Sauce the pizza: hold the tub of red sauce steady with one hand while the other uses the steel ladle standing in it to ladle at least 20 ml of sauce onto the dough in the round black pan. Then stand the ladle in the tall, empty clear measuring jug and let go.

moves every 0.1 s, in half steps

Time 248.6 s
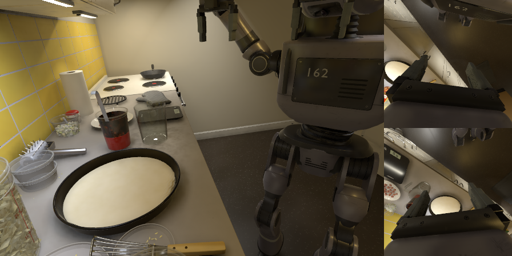C525 R517510434500600499582500443094e528479502 L575511398500600500583500444094e643471379

hold
R498500501
R491496504498504501500
R475492510491508502500
R458488519487514503500
R442486527483520504500e494524534
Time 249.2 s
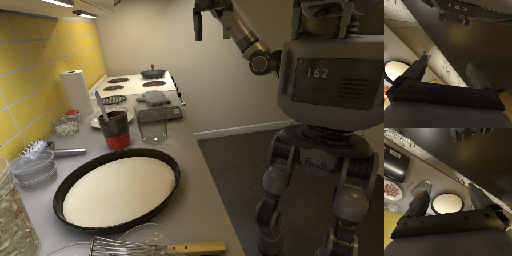C525 R512508437498600494579498439094e527482505 L575511398500600500583500444094e643471379

R428486536479526503500e492532541
R413488547474530504500e489542547
R399496560474534504500e484552550
R390506570473538502500e480562549
R385518577473540500500
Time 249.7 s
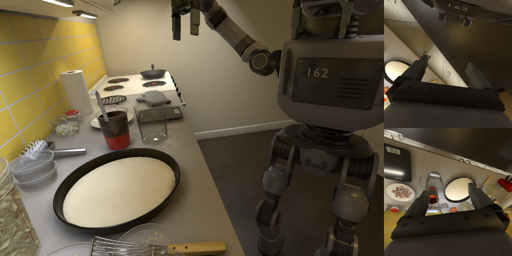C525 R491506448492597475562485423094e523494517 L575511398500600500583500444094e643471378

R378536580474542498500
R378556578477544494500
R380578570481542491500e461590515
R387594557486538488500e458590502
R396606539491534487500e456586487
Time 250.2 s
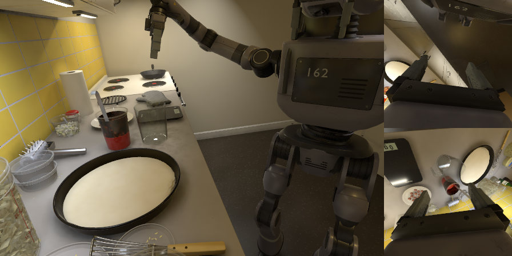C525 R460520468485590459528464411094e514517523 L575511398500600500583500444094e643471378

R405612518495530486500e455580473
R416614498501526488500e452572460
R425610480507522489500e453560446
R435598464513516491500e455550438
R444584451516512494500e459536430 Le501492496
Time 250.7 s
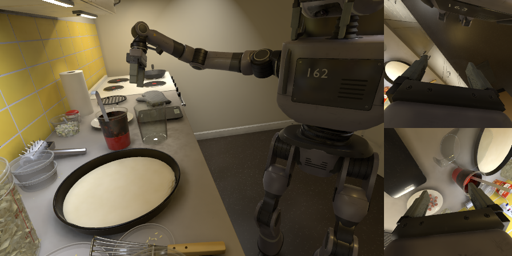C525 R435551468487592462501462407094e502535511 L575511398500600500583500444094e643471379

R452564443518510500500e464522428 Le500500498
R457542440519508505500e468512427 Le500506500
R463526440521506505500e472502427
R469510449520504509500e481494436
R474498455520502511500e485488441 Le500498500
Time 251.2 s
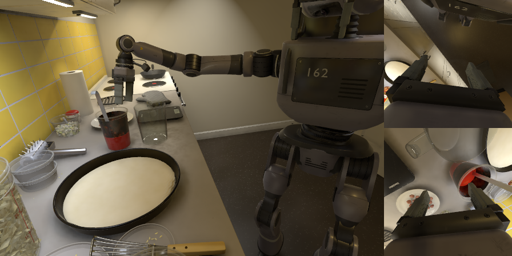C525 R425562455484596478495477403094e494537492 L575511398500600500583500444094e643471378

R476492461518502511500e489484450 Le500502500
R481486469514502510500e494484457
R485484476510502509500e497486468
R490486483508502508500
R494492490505502505500
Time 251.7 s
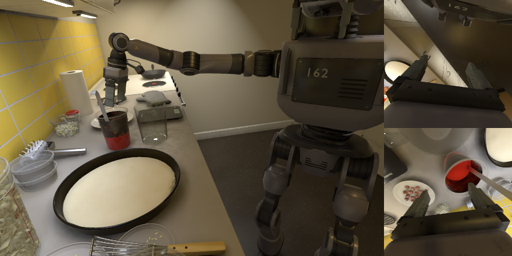C525 R420559446475596492494491401094e492533482 L575511398500600500583500444094e643471378

R497496495
hold
hold
R500508500500500500460
R499518498500500500460
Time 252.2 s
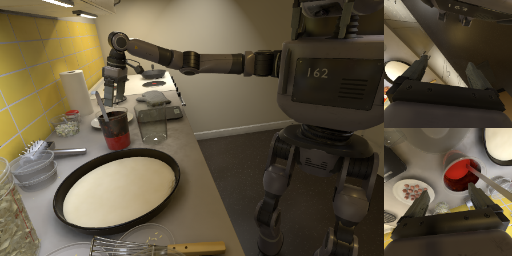C525 R419559445474596493494491401094e492533481 L575511398500600500583500444094e643471378

R497532497500500500460
R497542495500500500460
R499548498500500500479
R499546498
R500536500
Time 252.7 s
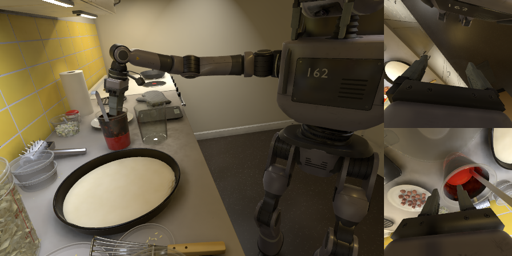C525 R419569444474596493494491401040e492538483 L575511398500600500583500444094e643471378

R500522500
R500510500
hold
hold
R500498500500500500460
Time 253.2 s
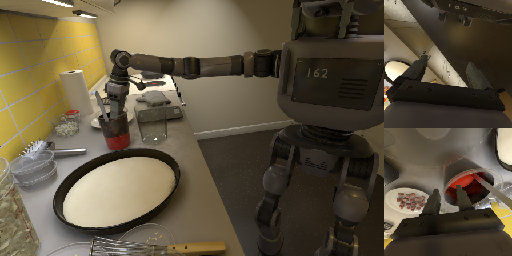C525 R419573444474596493494491401040e492539484 L575511398500600500583500444094e643471378

hold
hold
hold
hold
hold
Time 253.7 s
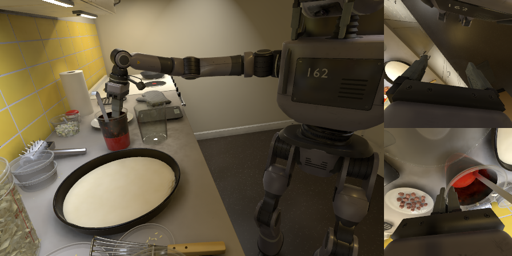C525 R418572444474596493494491401008e492539484 L575511398500600500583500444094e643471378

hold
R500490500 L497506497502496500500
R500478498 L491512494505492503500
R501456494500498500500 L484522488511486507500
R505440489498496501500 L479530483515480508500
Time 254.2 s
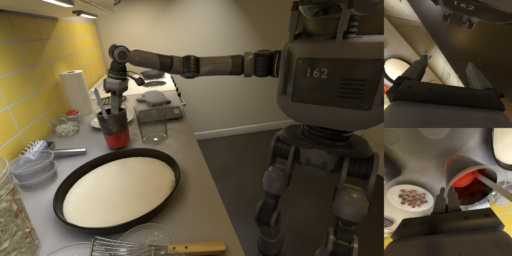C525 R419567444474596494495492400008e492537482 L573515396497600505587505450094e643472376

R513436472498492501500 L474540479519474509500
R522446452498486501500 L468546478522472511500e507514463
R534462426498478500500 L467548474521470513500
R544476410498474500500 L465546473521468513500
R553488402498470500500 L465546475524468512500
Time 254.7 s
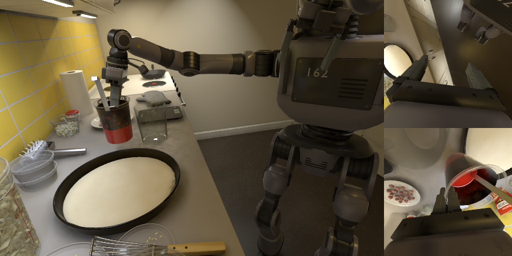C525 R427556427475596489512492401008e492533475 L564527390483596522595522478094e645477366

R558494405498470500500 L465546475524470512500
R566496405498468500500 L465546473521470513500
R569496410498470500500 L467544474520470513500
R575500411498470500500 L467544474522470511500e505522472
R576500413498470500500 L465544473522470511500
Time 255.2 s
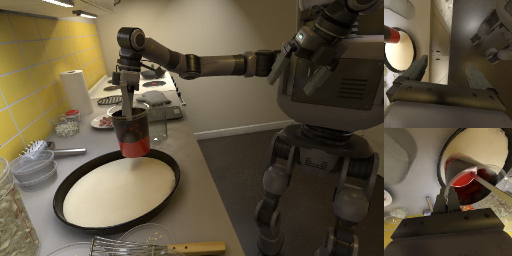C525 R445557402479596482540492409008e492534467 L555540383465587534594533510094e645483357

R576500413498470500500 L464546471521468513500
R576500415498470500500 L466544471521468513500
R576500415500470500500 L466544471522470511500
R576500413500468500500 L464544471522470511500
R576500413498470500500 L464546469521470513500
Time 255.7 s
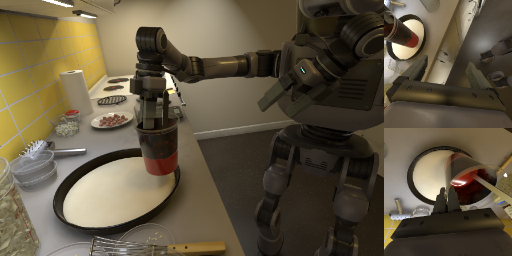C525 R465557379485596478564493423008e494535454 L545552375446575537582538543094e645491349

R576500415498470500500 L466542471521470513500
R576500415499470498500 L466544469522468511500
R573504421499472498500 L466544469522468511500
R562516433498476500500 L467544467521470513500
R550530448498480500500 L464544469521470513500
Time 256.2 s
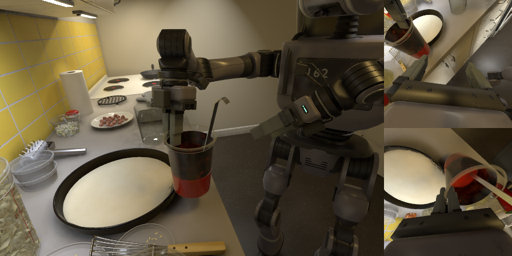C525 R482559360490596475580492440008e500535439 L537563368430562534564535569094e643502342

R530544468498488500500 L465544467522470511500
R516550483499494498500 L464544469522470511500
R505544495500498498500 L467542467522470511500
R502532499 L467542467522468511500
R502520500 L467544465521468513500
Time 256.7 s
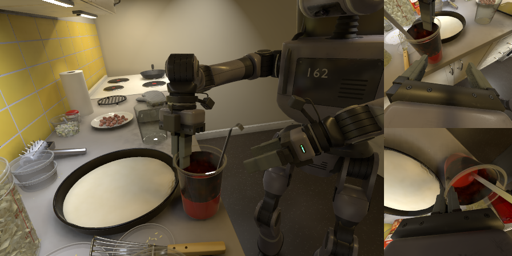C525 R486572355492596474583492445008e502540437 L527576358414547521535522591094e639517338

R501510502 L467544465521470513500
L465544467522470511500
L458542469522470511500
L452540476520470511500
L450536484518474511500
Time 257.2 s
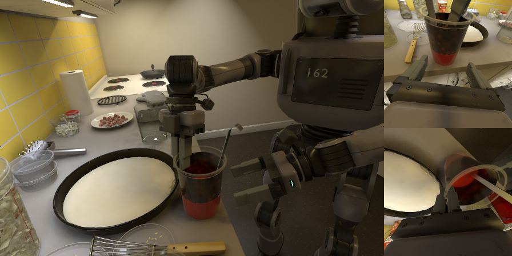C525 R486572355493596474583491445008e501541437 L517587351407535506509508599094e633536337

L455526491514480510500
L464520495511486507500
L482508498505492503500
hold
hold
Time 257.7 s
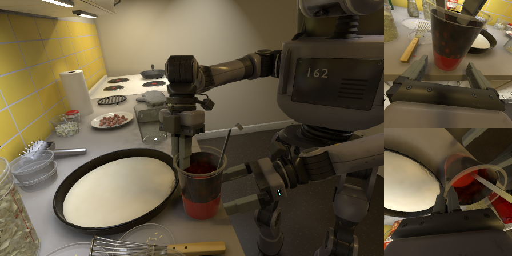C525 R486572355493596474583491445008e501541437 L510591350405531498498500600094e628545341

L500500500
L498500500
L492502500
L482506498
L470510497
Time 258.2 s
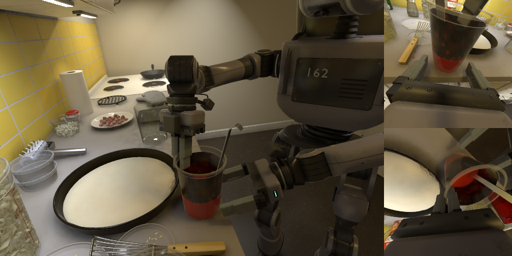C525 R486572355493596474583491445008e501541437 L507592350405531498498500600094e626546343

L462512497
L457510498
L459506498
L469504499
L478502497
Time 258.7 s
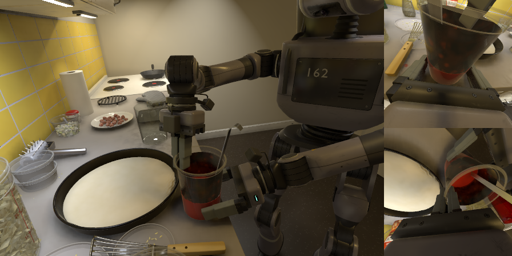C525 R486572355493596473583491445008e501541437 L498594350405531499499500600094e618552351

L489502495
hold
hold
R500506500502500500537 L499500496500498500492
hold
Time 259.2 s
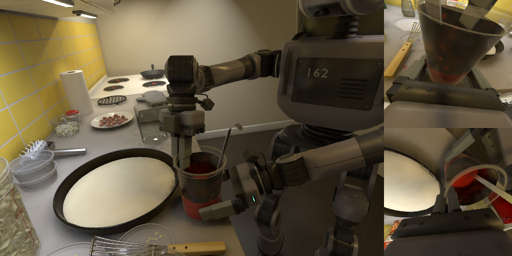C525 R486572355493596474583491445008e501541437 L497594350405531499499500600094e617553352

hold
hold
L501500496
hold
R500496500 L500500500498500500492
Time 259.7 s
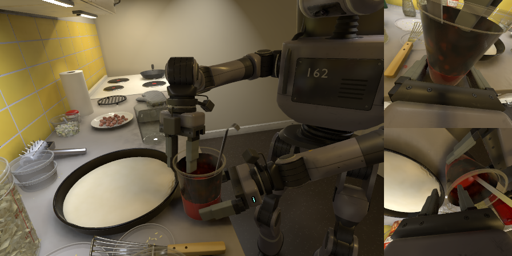C525 R486573355493596474583492445045e501541437 L497594349405531498498499600090e617552352

R500488500 L500500500
R500476500 L500500500500500500500
R504460501497498503500
R507446504494498507500
R515442506488498514500 L500500500500500500506
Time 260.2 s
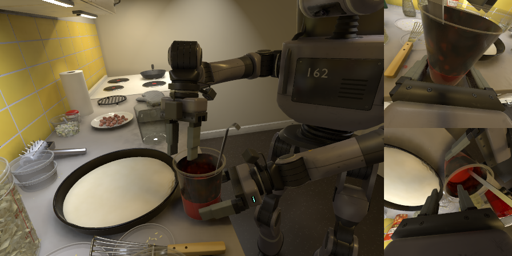C525 R487563356489595471584493446045e501538437 L497594349405531498498500600088e617552352

R523444508485498521500e486496525
R533452508481496526500
R540462505478496530500
R546468499478494532500
R552474488478494532500
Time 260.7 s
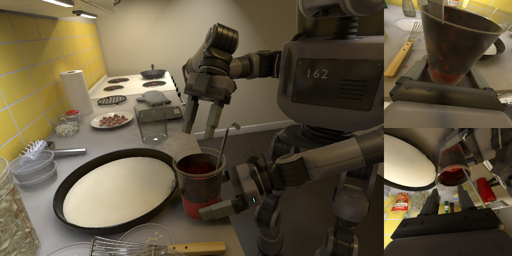C525 R496553357469584456586505449045e498537444 L497594349405531498498500600088e617552352

R559476477476494531500
R565480468476494529500
R559484469481496526500
R549488475485498521500
R533492483488498514500
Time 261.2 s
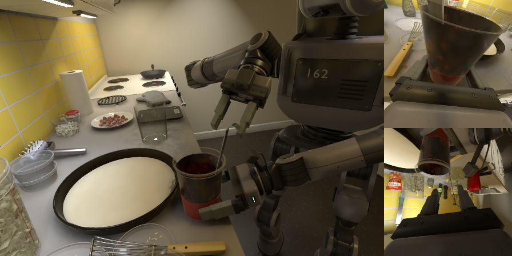C525 R512548349451563439585518450045e500537439 L497594349405531498498500600089e617552352

R519496490494498509500
R507498496
hold
hold
hold
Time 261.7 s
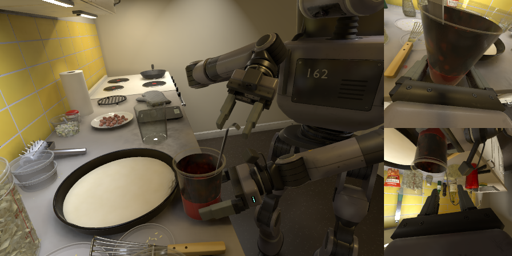C525 R514547349450561438585519450045e501537438 L497594349405531498498500600089e617552352

R494506492
R488512483
R479524468
R471532460
R467536459
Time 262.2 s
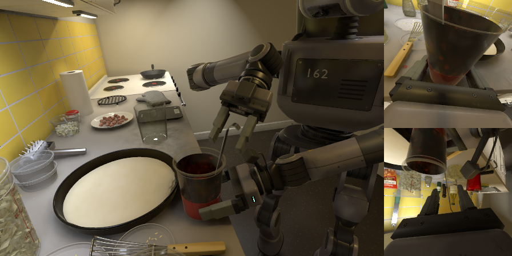C525 R509552343450561438585519450045e502539436 L497594349405531498498500600089e617552352

R472532462e510520486
R480524473
R487516485
hold
R499502498
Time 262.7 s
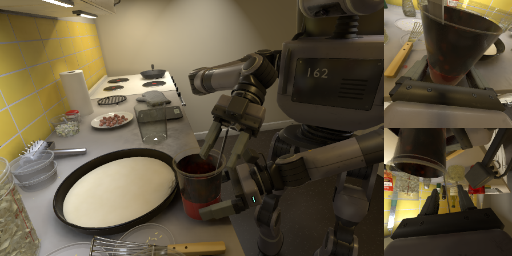C525 R504557336450561438585519450045e503542434 L497594349405531498498500600089e617552352

hold
R500500500500500500460
R500500500500500500460
R500500500500500500460
hold
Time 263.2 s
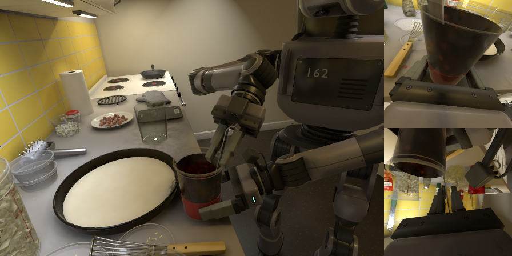C525 R504557336450561438585519450019e503542434 L497594349405531498498500600089e617552352

R500500500500500500481
hold
R500496502
R500490502499500498500
R495476505497500495500
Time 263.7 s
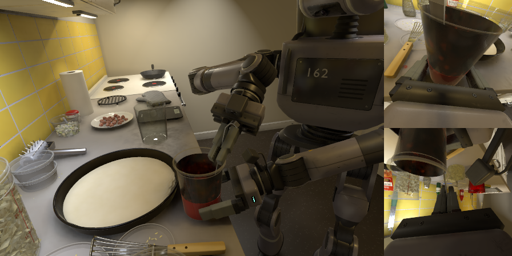C525 R504556337450561438585518450007e503541434 L497594349405531498498500600089e617552352

R490462508496500493500
R485450511494502490500
R485442513494502490500
R487436509494500492500
R492434506
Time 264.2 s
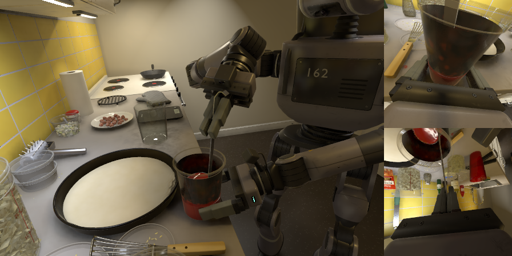C525 R501542339455561435586509449006e501536437 L497594349405531498498500600089e617552352

R500434502500500500500
R507430496503500505500
R510428492504502509500
R508430492505504512500
R495438495506508510500
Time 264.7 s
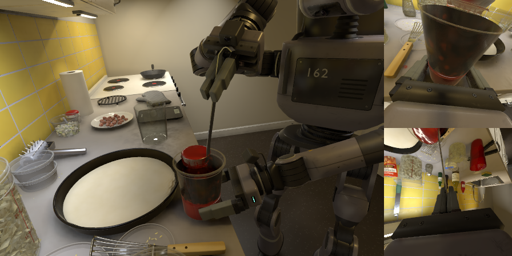C525 R502523338450561438584516448006e506525432 L497594349405531498498500600089e617552352

R471452499504514507500
R445470505502522507500e513484489
R421488512501530504500
R412502514500534502500
R410514515500536500500
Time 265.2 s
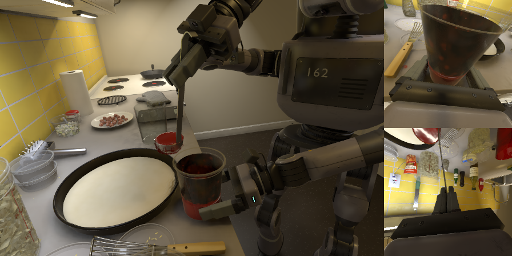C525 R485519340435560453568519430006e509520429 L497594349405531498498500600089e617552352

R416530515500536500500
R421546514500538500500
R427556513500538500500
R431560514500538500500
R432560519499536498500
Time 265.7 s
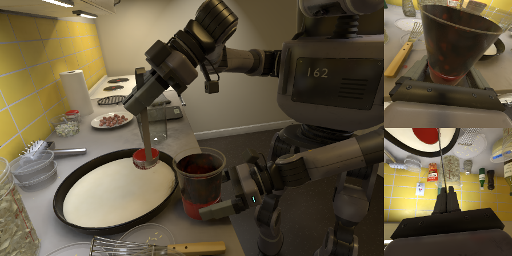C525 R464532344424561478540518410006e512523424 L497594349405531498498500600089e617552352

R433552523493532494500
R431542531487526487500
R431532537482520481500
R434524542477516478500
R438520545475514475500
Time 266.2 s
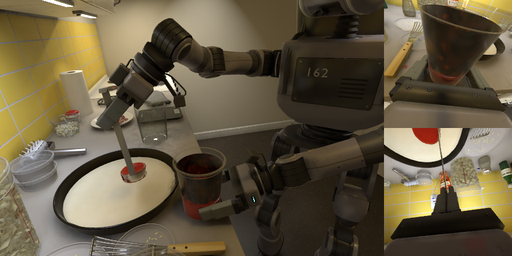C525 R446542353430570483522499402006e510526426 L497594349405531498498500600089e617552352

R444518546473514475500
R452518546473514477500
R458518545473514477500
R463518544470514478500
R466520545470514478500
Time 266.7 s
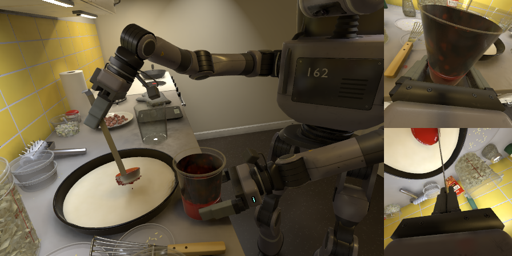C525 R434547365443577472506470405006e502529437 L497594349405531498498500600089e617552352

R472522547470512478500
R475522543470512478500
R478524540468510480500
R480528538468506480500
R481530537468502480500
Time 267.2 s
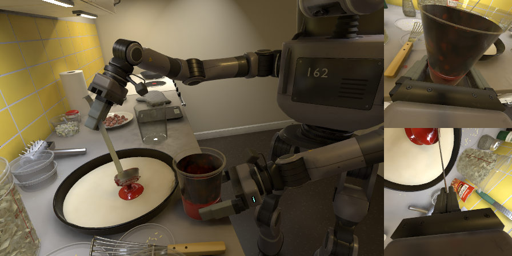C525 R429553376453577456492446416006e494537454 L497594349405531498498500600089e617552352

R482532533466502479500
R485534529466502479500
R485536527467500482500
R486536523469498482500
R489530520473500485500
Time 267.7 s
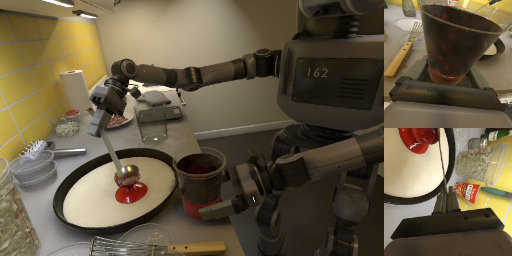C525 R424563384467566432479425438006e493547467 L497594349405531498498500600089e617552352

R492522515480500489500
R496514509487500493500
R499508504
hold
hold
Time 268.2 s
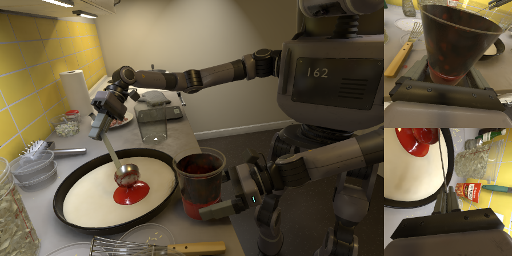C525 R423565385469561427476421444006e493550471 L497594349405531498498500600089e617552352

hold
hold
hold
R500500500498500500500
hold
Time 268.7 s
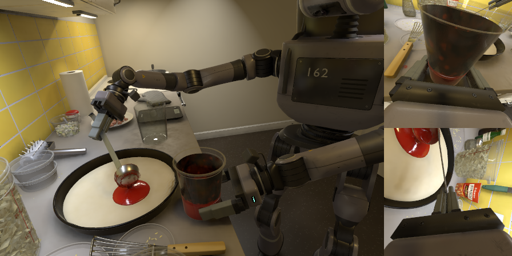C525 R423565385469561427475421444006e493550471 L497594349405531498498500600089e617552352

hold
R500498500
hold
hold
hold
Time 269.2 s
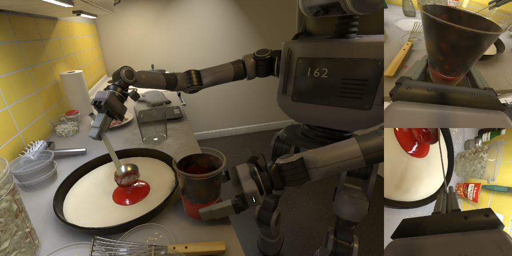C525 R423565386469561427475421444006e493550471 L497594349405531498498500600089e617552352

hold
hold
hold
hold
hold
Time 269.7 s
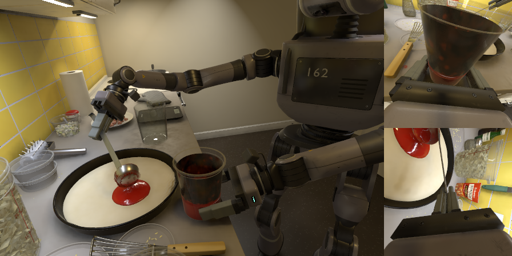C525 R423565386469561427475421444006e493550471 L497594349405531498498500600089e617552352

hold
hold
hold
hold
hold
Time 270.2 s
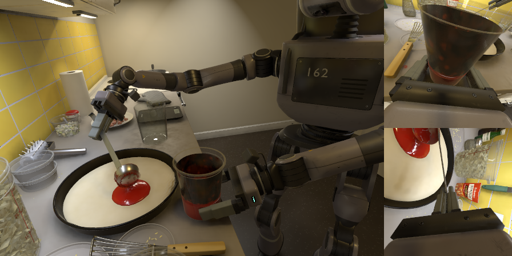C525 R423565385469561427475421444006e493550471 L497594349405531498498500600089e617552352

hold
R500494498504498501500
R501486494507496504500
R504476484512492509500
R505468479520490513500
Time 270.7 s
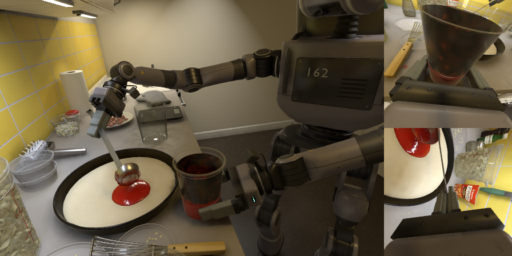C525 R424562383470565430482424438006e493548468 L497594349405531498498500600089e617552352

R506456475525486516500
R507450473528484519500
R508446475528484521500
R512444482527484523500
R516442492527484523500
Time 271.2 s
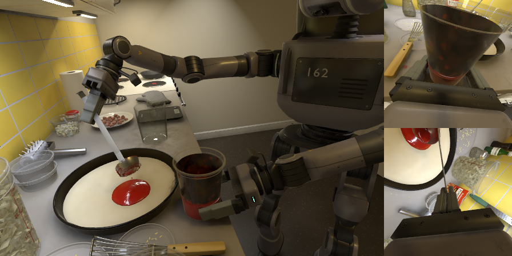C525 R426548378465575444505441419006e494535455 L497594349405531498498500600089e617552352

R519442496525484523500
R524440502525484525500
R525442506525484525500
R528444513525484525500
R533446518523482526500
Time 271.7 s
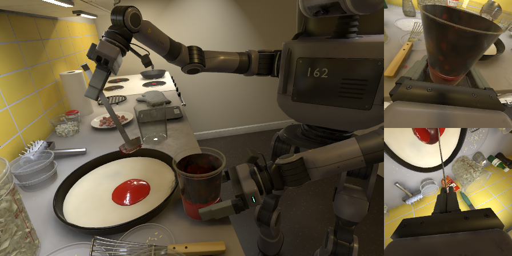C525 R433533379455578456529466411006e495527453 L497594349405531498498500600089e617552352

R537450527522482528500
R538454532522484528500
R541454535520484527500
R542458539520484527500
R545464544520484529500
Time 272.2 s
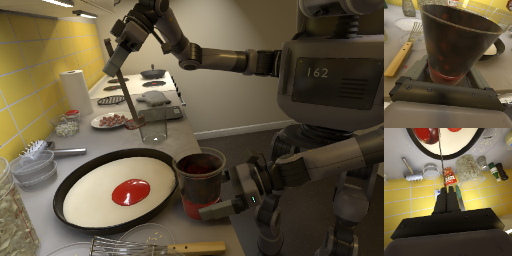C525 R444521389441571463548494412006e493525463 L497594349405531498498500600089e617552352

R546468548518484529500
R545476554516482527500
R543482562515484524500
R536488572511486521500
R527490585507488514500
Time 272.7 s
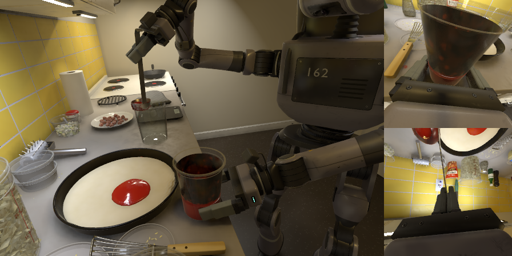C525 R455516405430561462558517421006e493526480 L497594349405531498498500600089e617552352

R518496595504492507500
R510498597501494502500
R507500584500494500500
R503500563500496498500
R502500535
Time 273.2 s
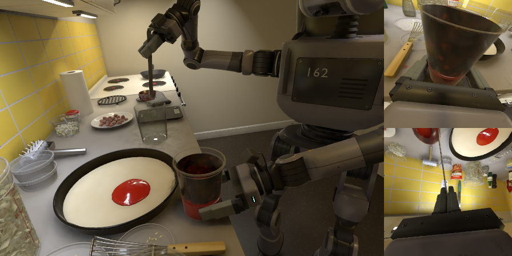C525 R457516426431560459562519424006e497530501 L497594349405531498498500600089e617552352

R501498515
R501500504
hold
hold
hold
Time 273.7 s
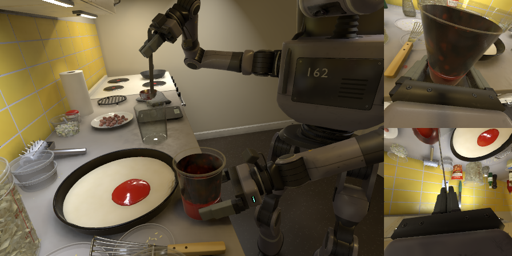C525 R458516428431560460562519424006e498531503 L497594349405531498498500600089e617552352

hold
hold
hold
hold
hold
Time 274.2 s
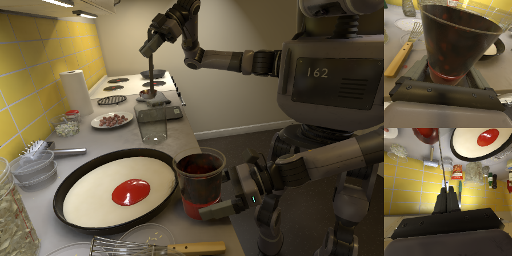C525 R457516427431560460562519424006e498531503 L497594349405531498498500600089e617552352

hold
hold
hold
hold
hold
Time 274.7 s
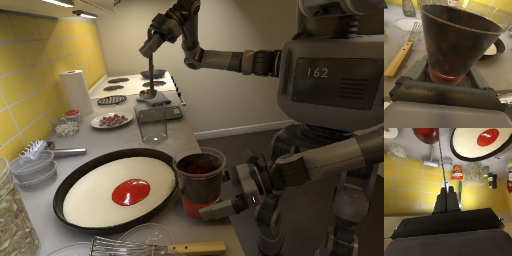C525 R458516427431560460562519424006e498531503 L497594349405531498498500600089e617552352

hold
R500508500
R498520501
R498542501
R497562503
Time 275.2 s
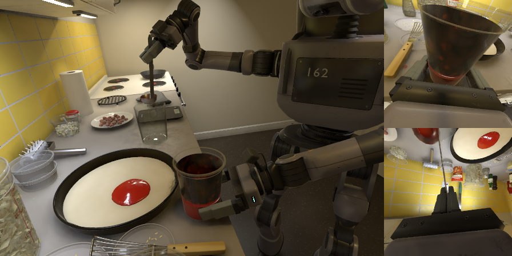C525 R457522427431560460562519424006e499532506 L497594349405531498498500600089e617552352

R500584502502498500500
R500598502
R500604500
R502600500
R502588500
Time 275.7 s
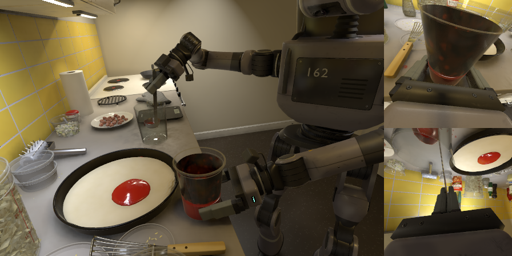C525 R457547428431560460562520424006e506535517 L497594349405531498498500600089e617552352

R501572502
R502550500
R502530500
R500516500
R498508500498500500540 L500500500500500500510
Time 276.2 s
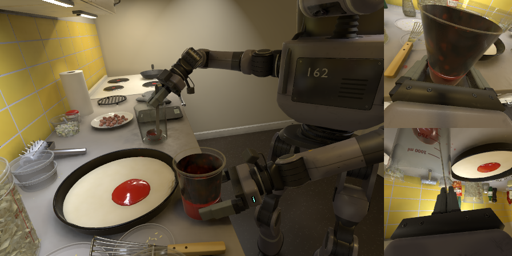C525 R457557428431560460562520424006e508534520 L497594349405531498498500600089e617552352

R498502500498500500540
R500502502500500500540
R500502500500500500540
R500502500500500498540
R500500500500500500519
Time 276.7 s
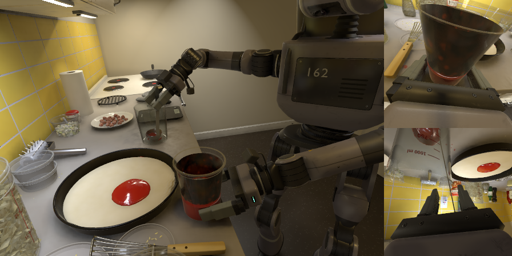C525 R457558428432561459562519424046e508534520 L497594349405531498498500600094e617552352

R500498500
hold
hold
hold
R502498500 L502500500
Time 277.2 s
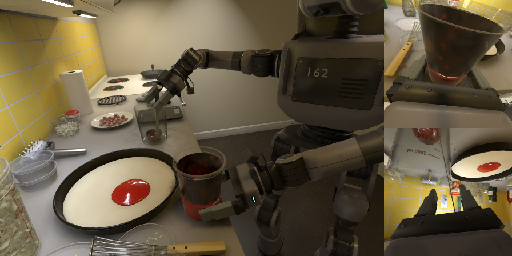C525 R457557428431560459562519424055e508534520 L497594349405531498498500600094e617552352

R507494504 L510498500
R516486510e504506509 L523496499
R532470520 L543492500
R547458528 L561488502
R557450526500500498500 L578476502e565464444
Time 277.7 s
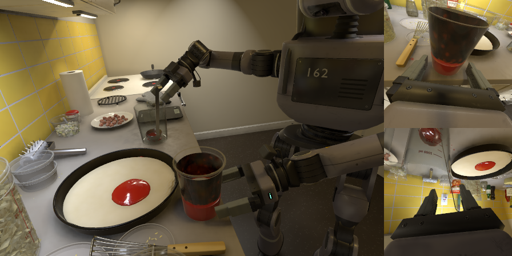C525 R465551432431560459562519424055e511535523 L507592349405531498498500600094e624547344

R558448516503498497500 L584470502e570460447
R550454489504496491500 L578468500
R540466460507496487500 L561470502
R528478427509494481500 L539478501
R520484402510492478500 L520488501
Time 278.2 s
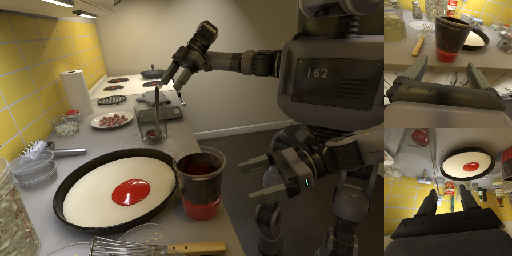C525 R476541423441570460568516428055e503534512 L523584350405531498498499600094e639538334

R516488391512490476500
R514490390511490478500
R514498390511490478500e473482374 L500500500
R516508393511492478500e486480388 L500500500
R518520393510492478500e495488392
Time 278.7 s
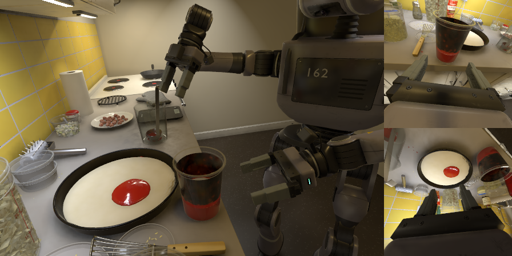C525 R480540394461585464576508435055e492530478 L524584350405531498498499600094e640537334

R517530395510492478485
R514542398510490478500
R514546400509490480500
R514550398509490480500
R515548403509492480500
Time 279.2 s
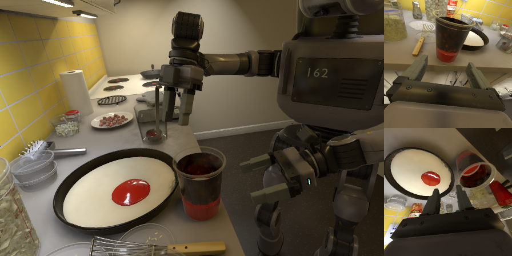C525 R484551367482594471582497442040e496530451 L524584350405531498498499600094e640537334

R512542416507494481500
R508532434505494487500
R504522456504496493500
R502512476501498496500
R500504492
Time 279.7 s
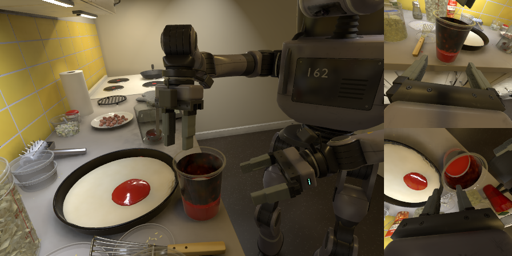C525 R486558354492596474583492445040e503530434 L524584350405531498498499600094e640537334

hold
R500500500
hold
R500502500
R502508500
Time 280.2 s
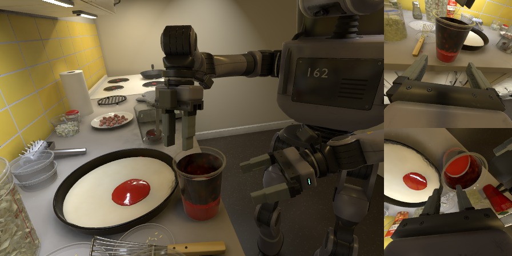C525 R486558354492596474583492445040e503530434 L524584350405531498498499600094e640537334

R505516503
R507530506
R507542506
R505548505
R503546503
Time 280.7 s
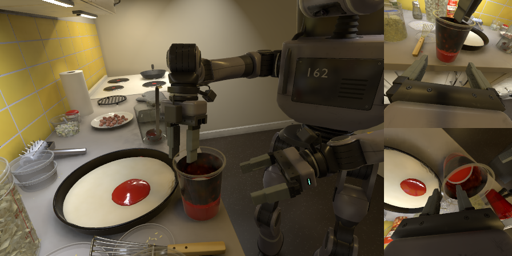C525 R487568355492596474583492445040e501535437 L524584350405531498498499600094e640537334

R501538502
R502526500
R500512500
hold
hold
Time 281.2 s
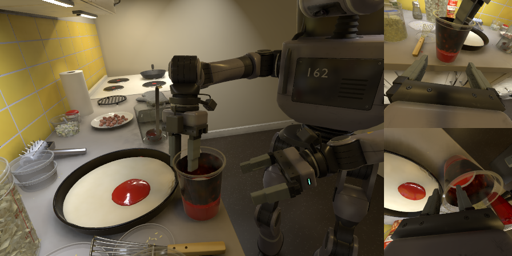C525 R488572355492596474583492445040e501538439 L524584350405531498498499600094e640537334

R500500500500500500460
hold
hold
hold
hold
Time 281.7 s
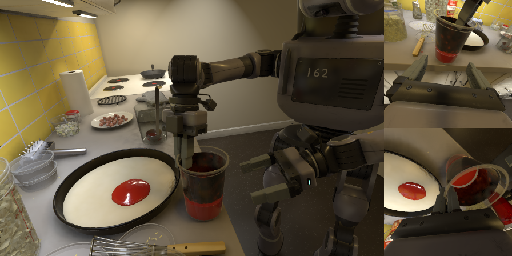C525 R488572355492596474583492445008e501538439 L524584350405531498498499600094e640537334

hold
hold
hold
R498494500
R498484500
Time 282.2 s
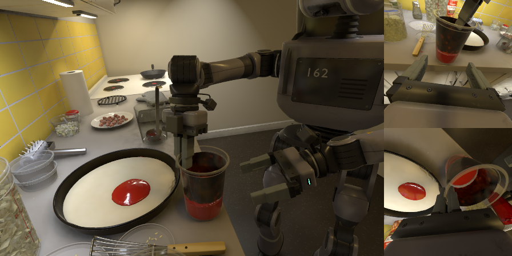C525 R487572355492596474583492445008e501538438 L524584350405531498498499600094e640537334

R498466501
R497448503
R487442513499506498500
R471442526499512498500
R450458546498520500500
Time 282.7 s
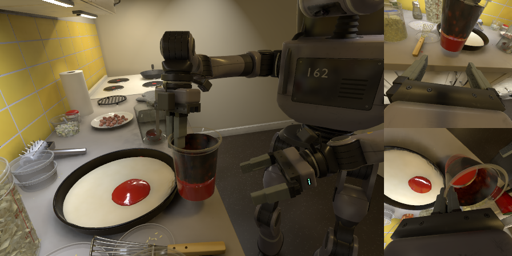C525 R484560358491596474581492442008e500532439 L524584350405531498498499600094e640537334

R434474562500526500500
R423488574500530500500
R420494575498530500500
R418496577500532500500
R415496578500532500500
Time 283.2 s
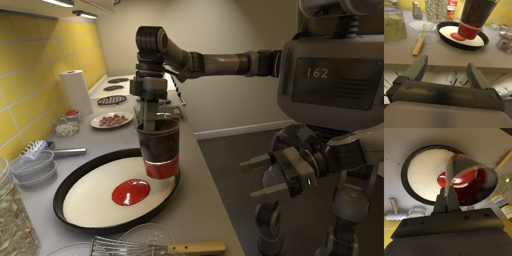C525 R464557377485596477563492422008e495531452 L524584350405531498498499600094e640537334

R417496579500532500500
R417494579498532500500
R417494579500532500500
R417494579500532500500
R419496579500532500500
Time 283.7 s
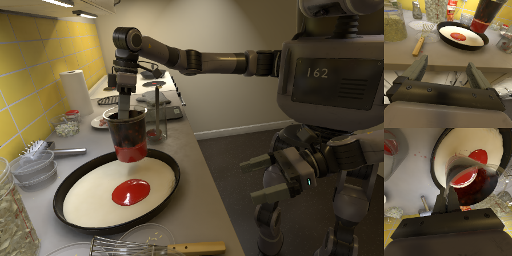C525 R440556400479596484535492407008e493530461 L524584350405531498498499600094e640537334

R421496582500532500500
R428496586500532500500
R441498591500532502500
R454500598498532501500
R466502605498532501500
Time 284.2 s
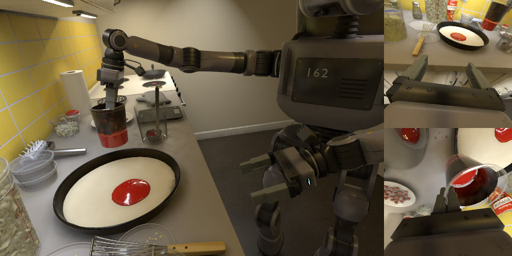C525 R424557424475596490505492401008e492528468 L524584350405531498498499600094e640537334

R475508603500530500500
R482520592500526500500
R485532570500520500500
R491546545498514500500
R496550524498508500500
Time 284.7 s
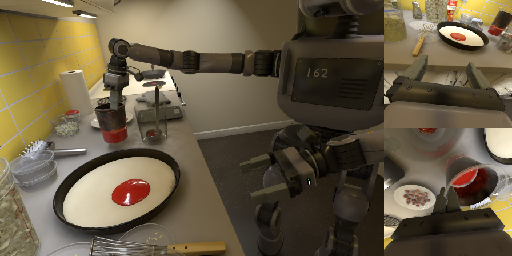C525 R420565444473596496486492401008e492532482 L524584350405531498498499600094e640537334

R500548508
R501536502
R502522499
R500512500500500500532
hold
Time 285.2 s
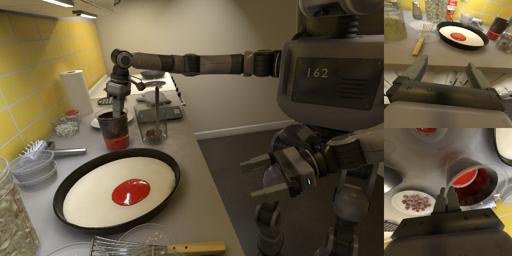C525 R420572444473596496485492401008e493536485 L524584350405531498498499600094e640537334

hold
hold
hold
hold
R502494500
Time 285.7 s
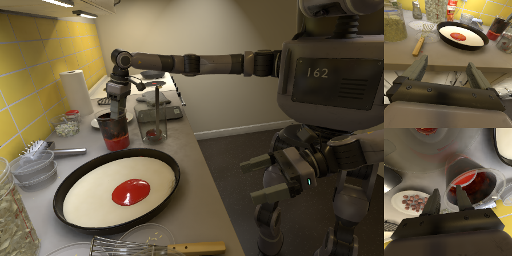C525 R420572444473596496485492401040e493536485 L524584350405531498498499600094e640537334

R502482500
R504460501
R506436499
R508422500
R508418502
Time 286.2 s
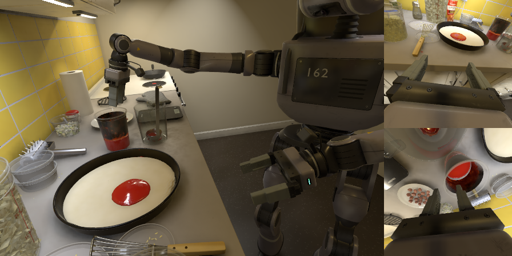C525 R421560444473596496486491401040e492532483 L524584350405531498498499600094e640537334

R506430499
R504452501
R502476500
R500492500
R500498500
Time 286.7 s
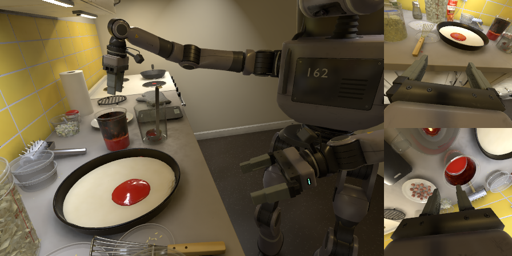C525 R422549444473596496486491401040e493527480 L524584350405531498498499600094e640537334

hold
hold
hold
hold
hold
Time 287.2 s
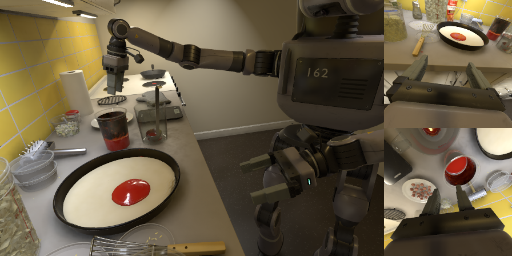C525 R422549444473596496486492401040e493527480 L524584350405531498498499600094e640537334

hold
hold
hold
hold
hold
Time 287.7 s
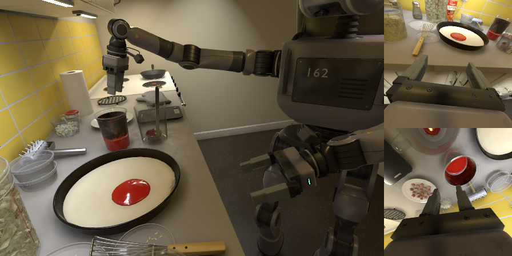C525 R422549445473596496486492401040e493527480 L524584350405531498498499600094e640537334

hold
hold
hold
hold
hold
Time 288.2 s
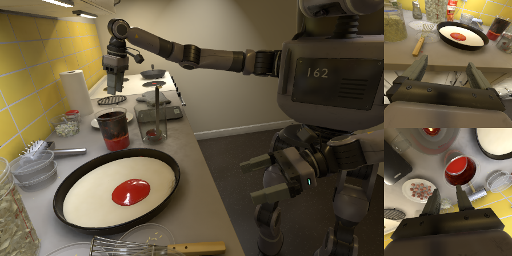C525 R422549445473596496486492401040e493527480 L524584350405531498498499600094e640537334

done
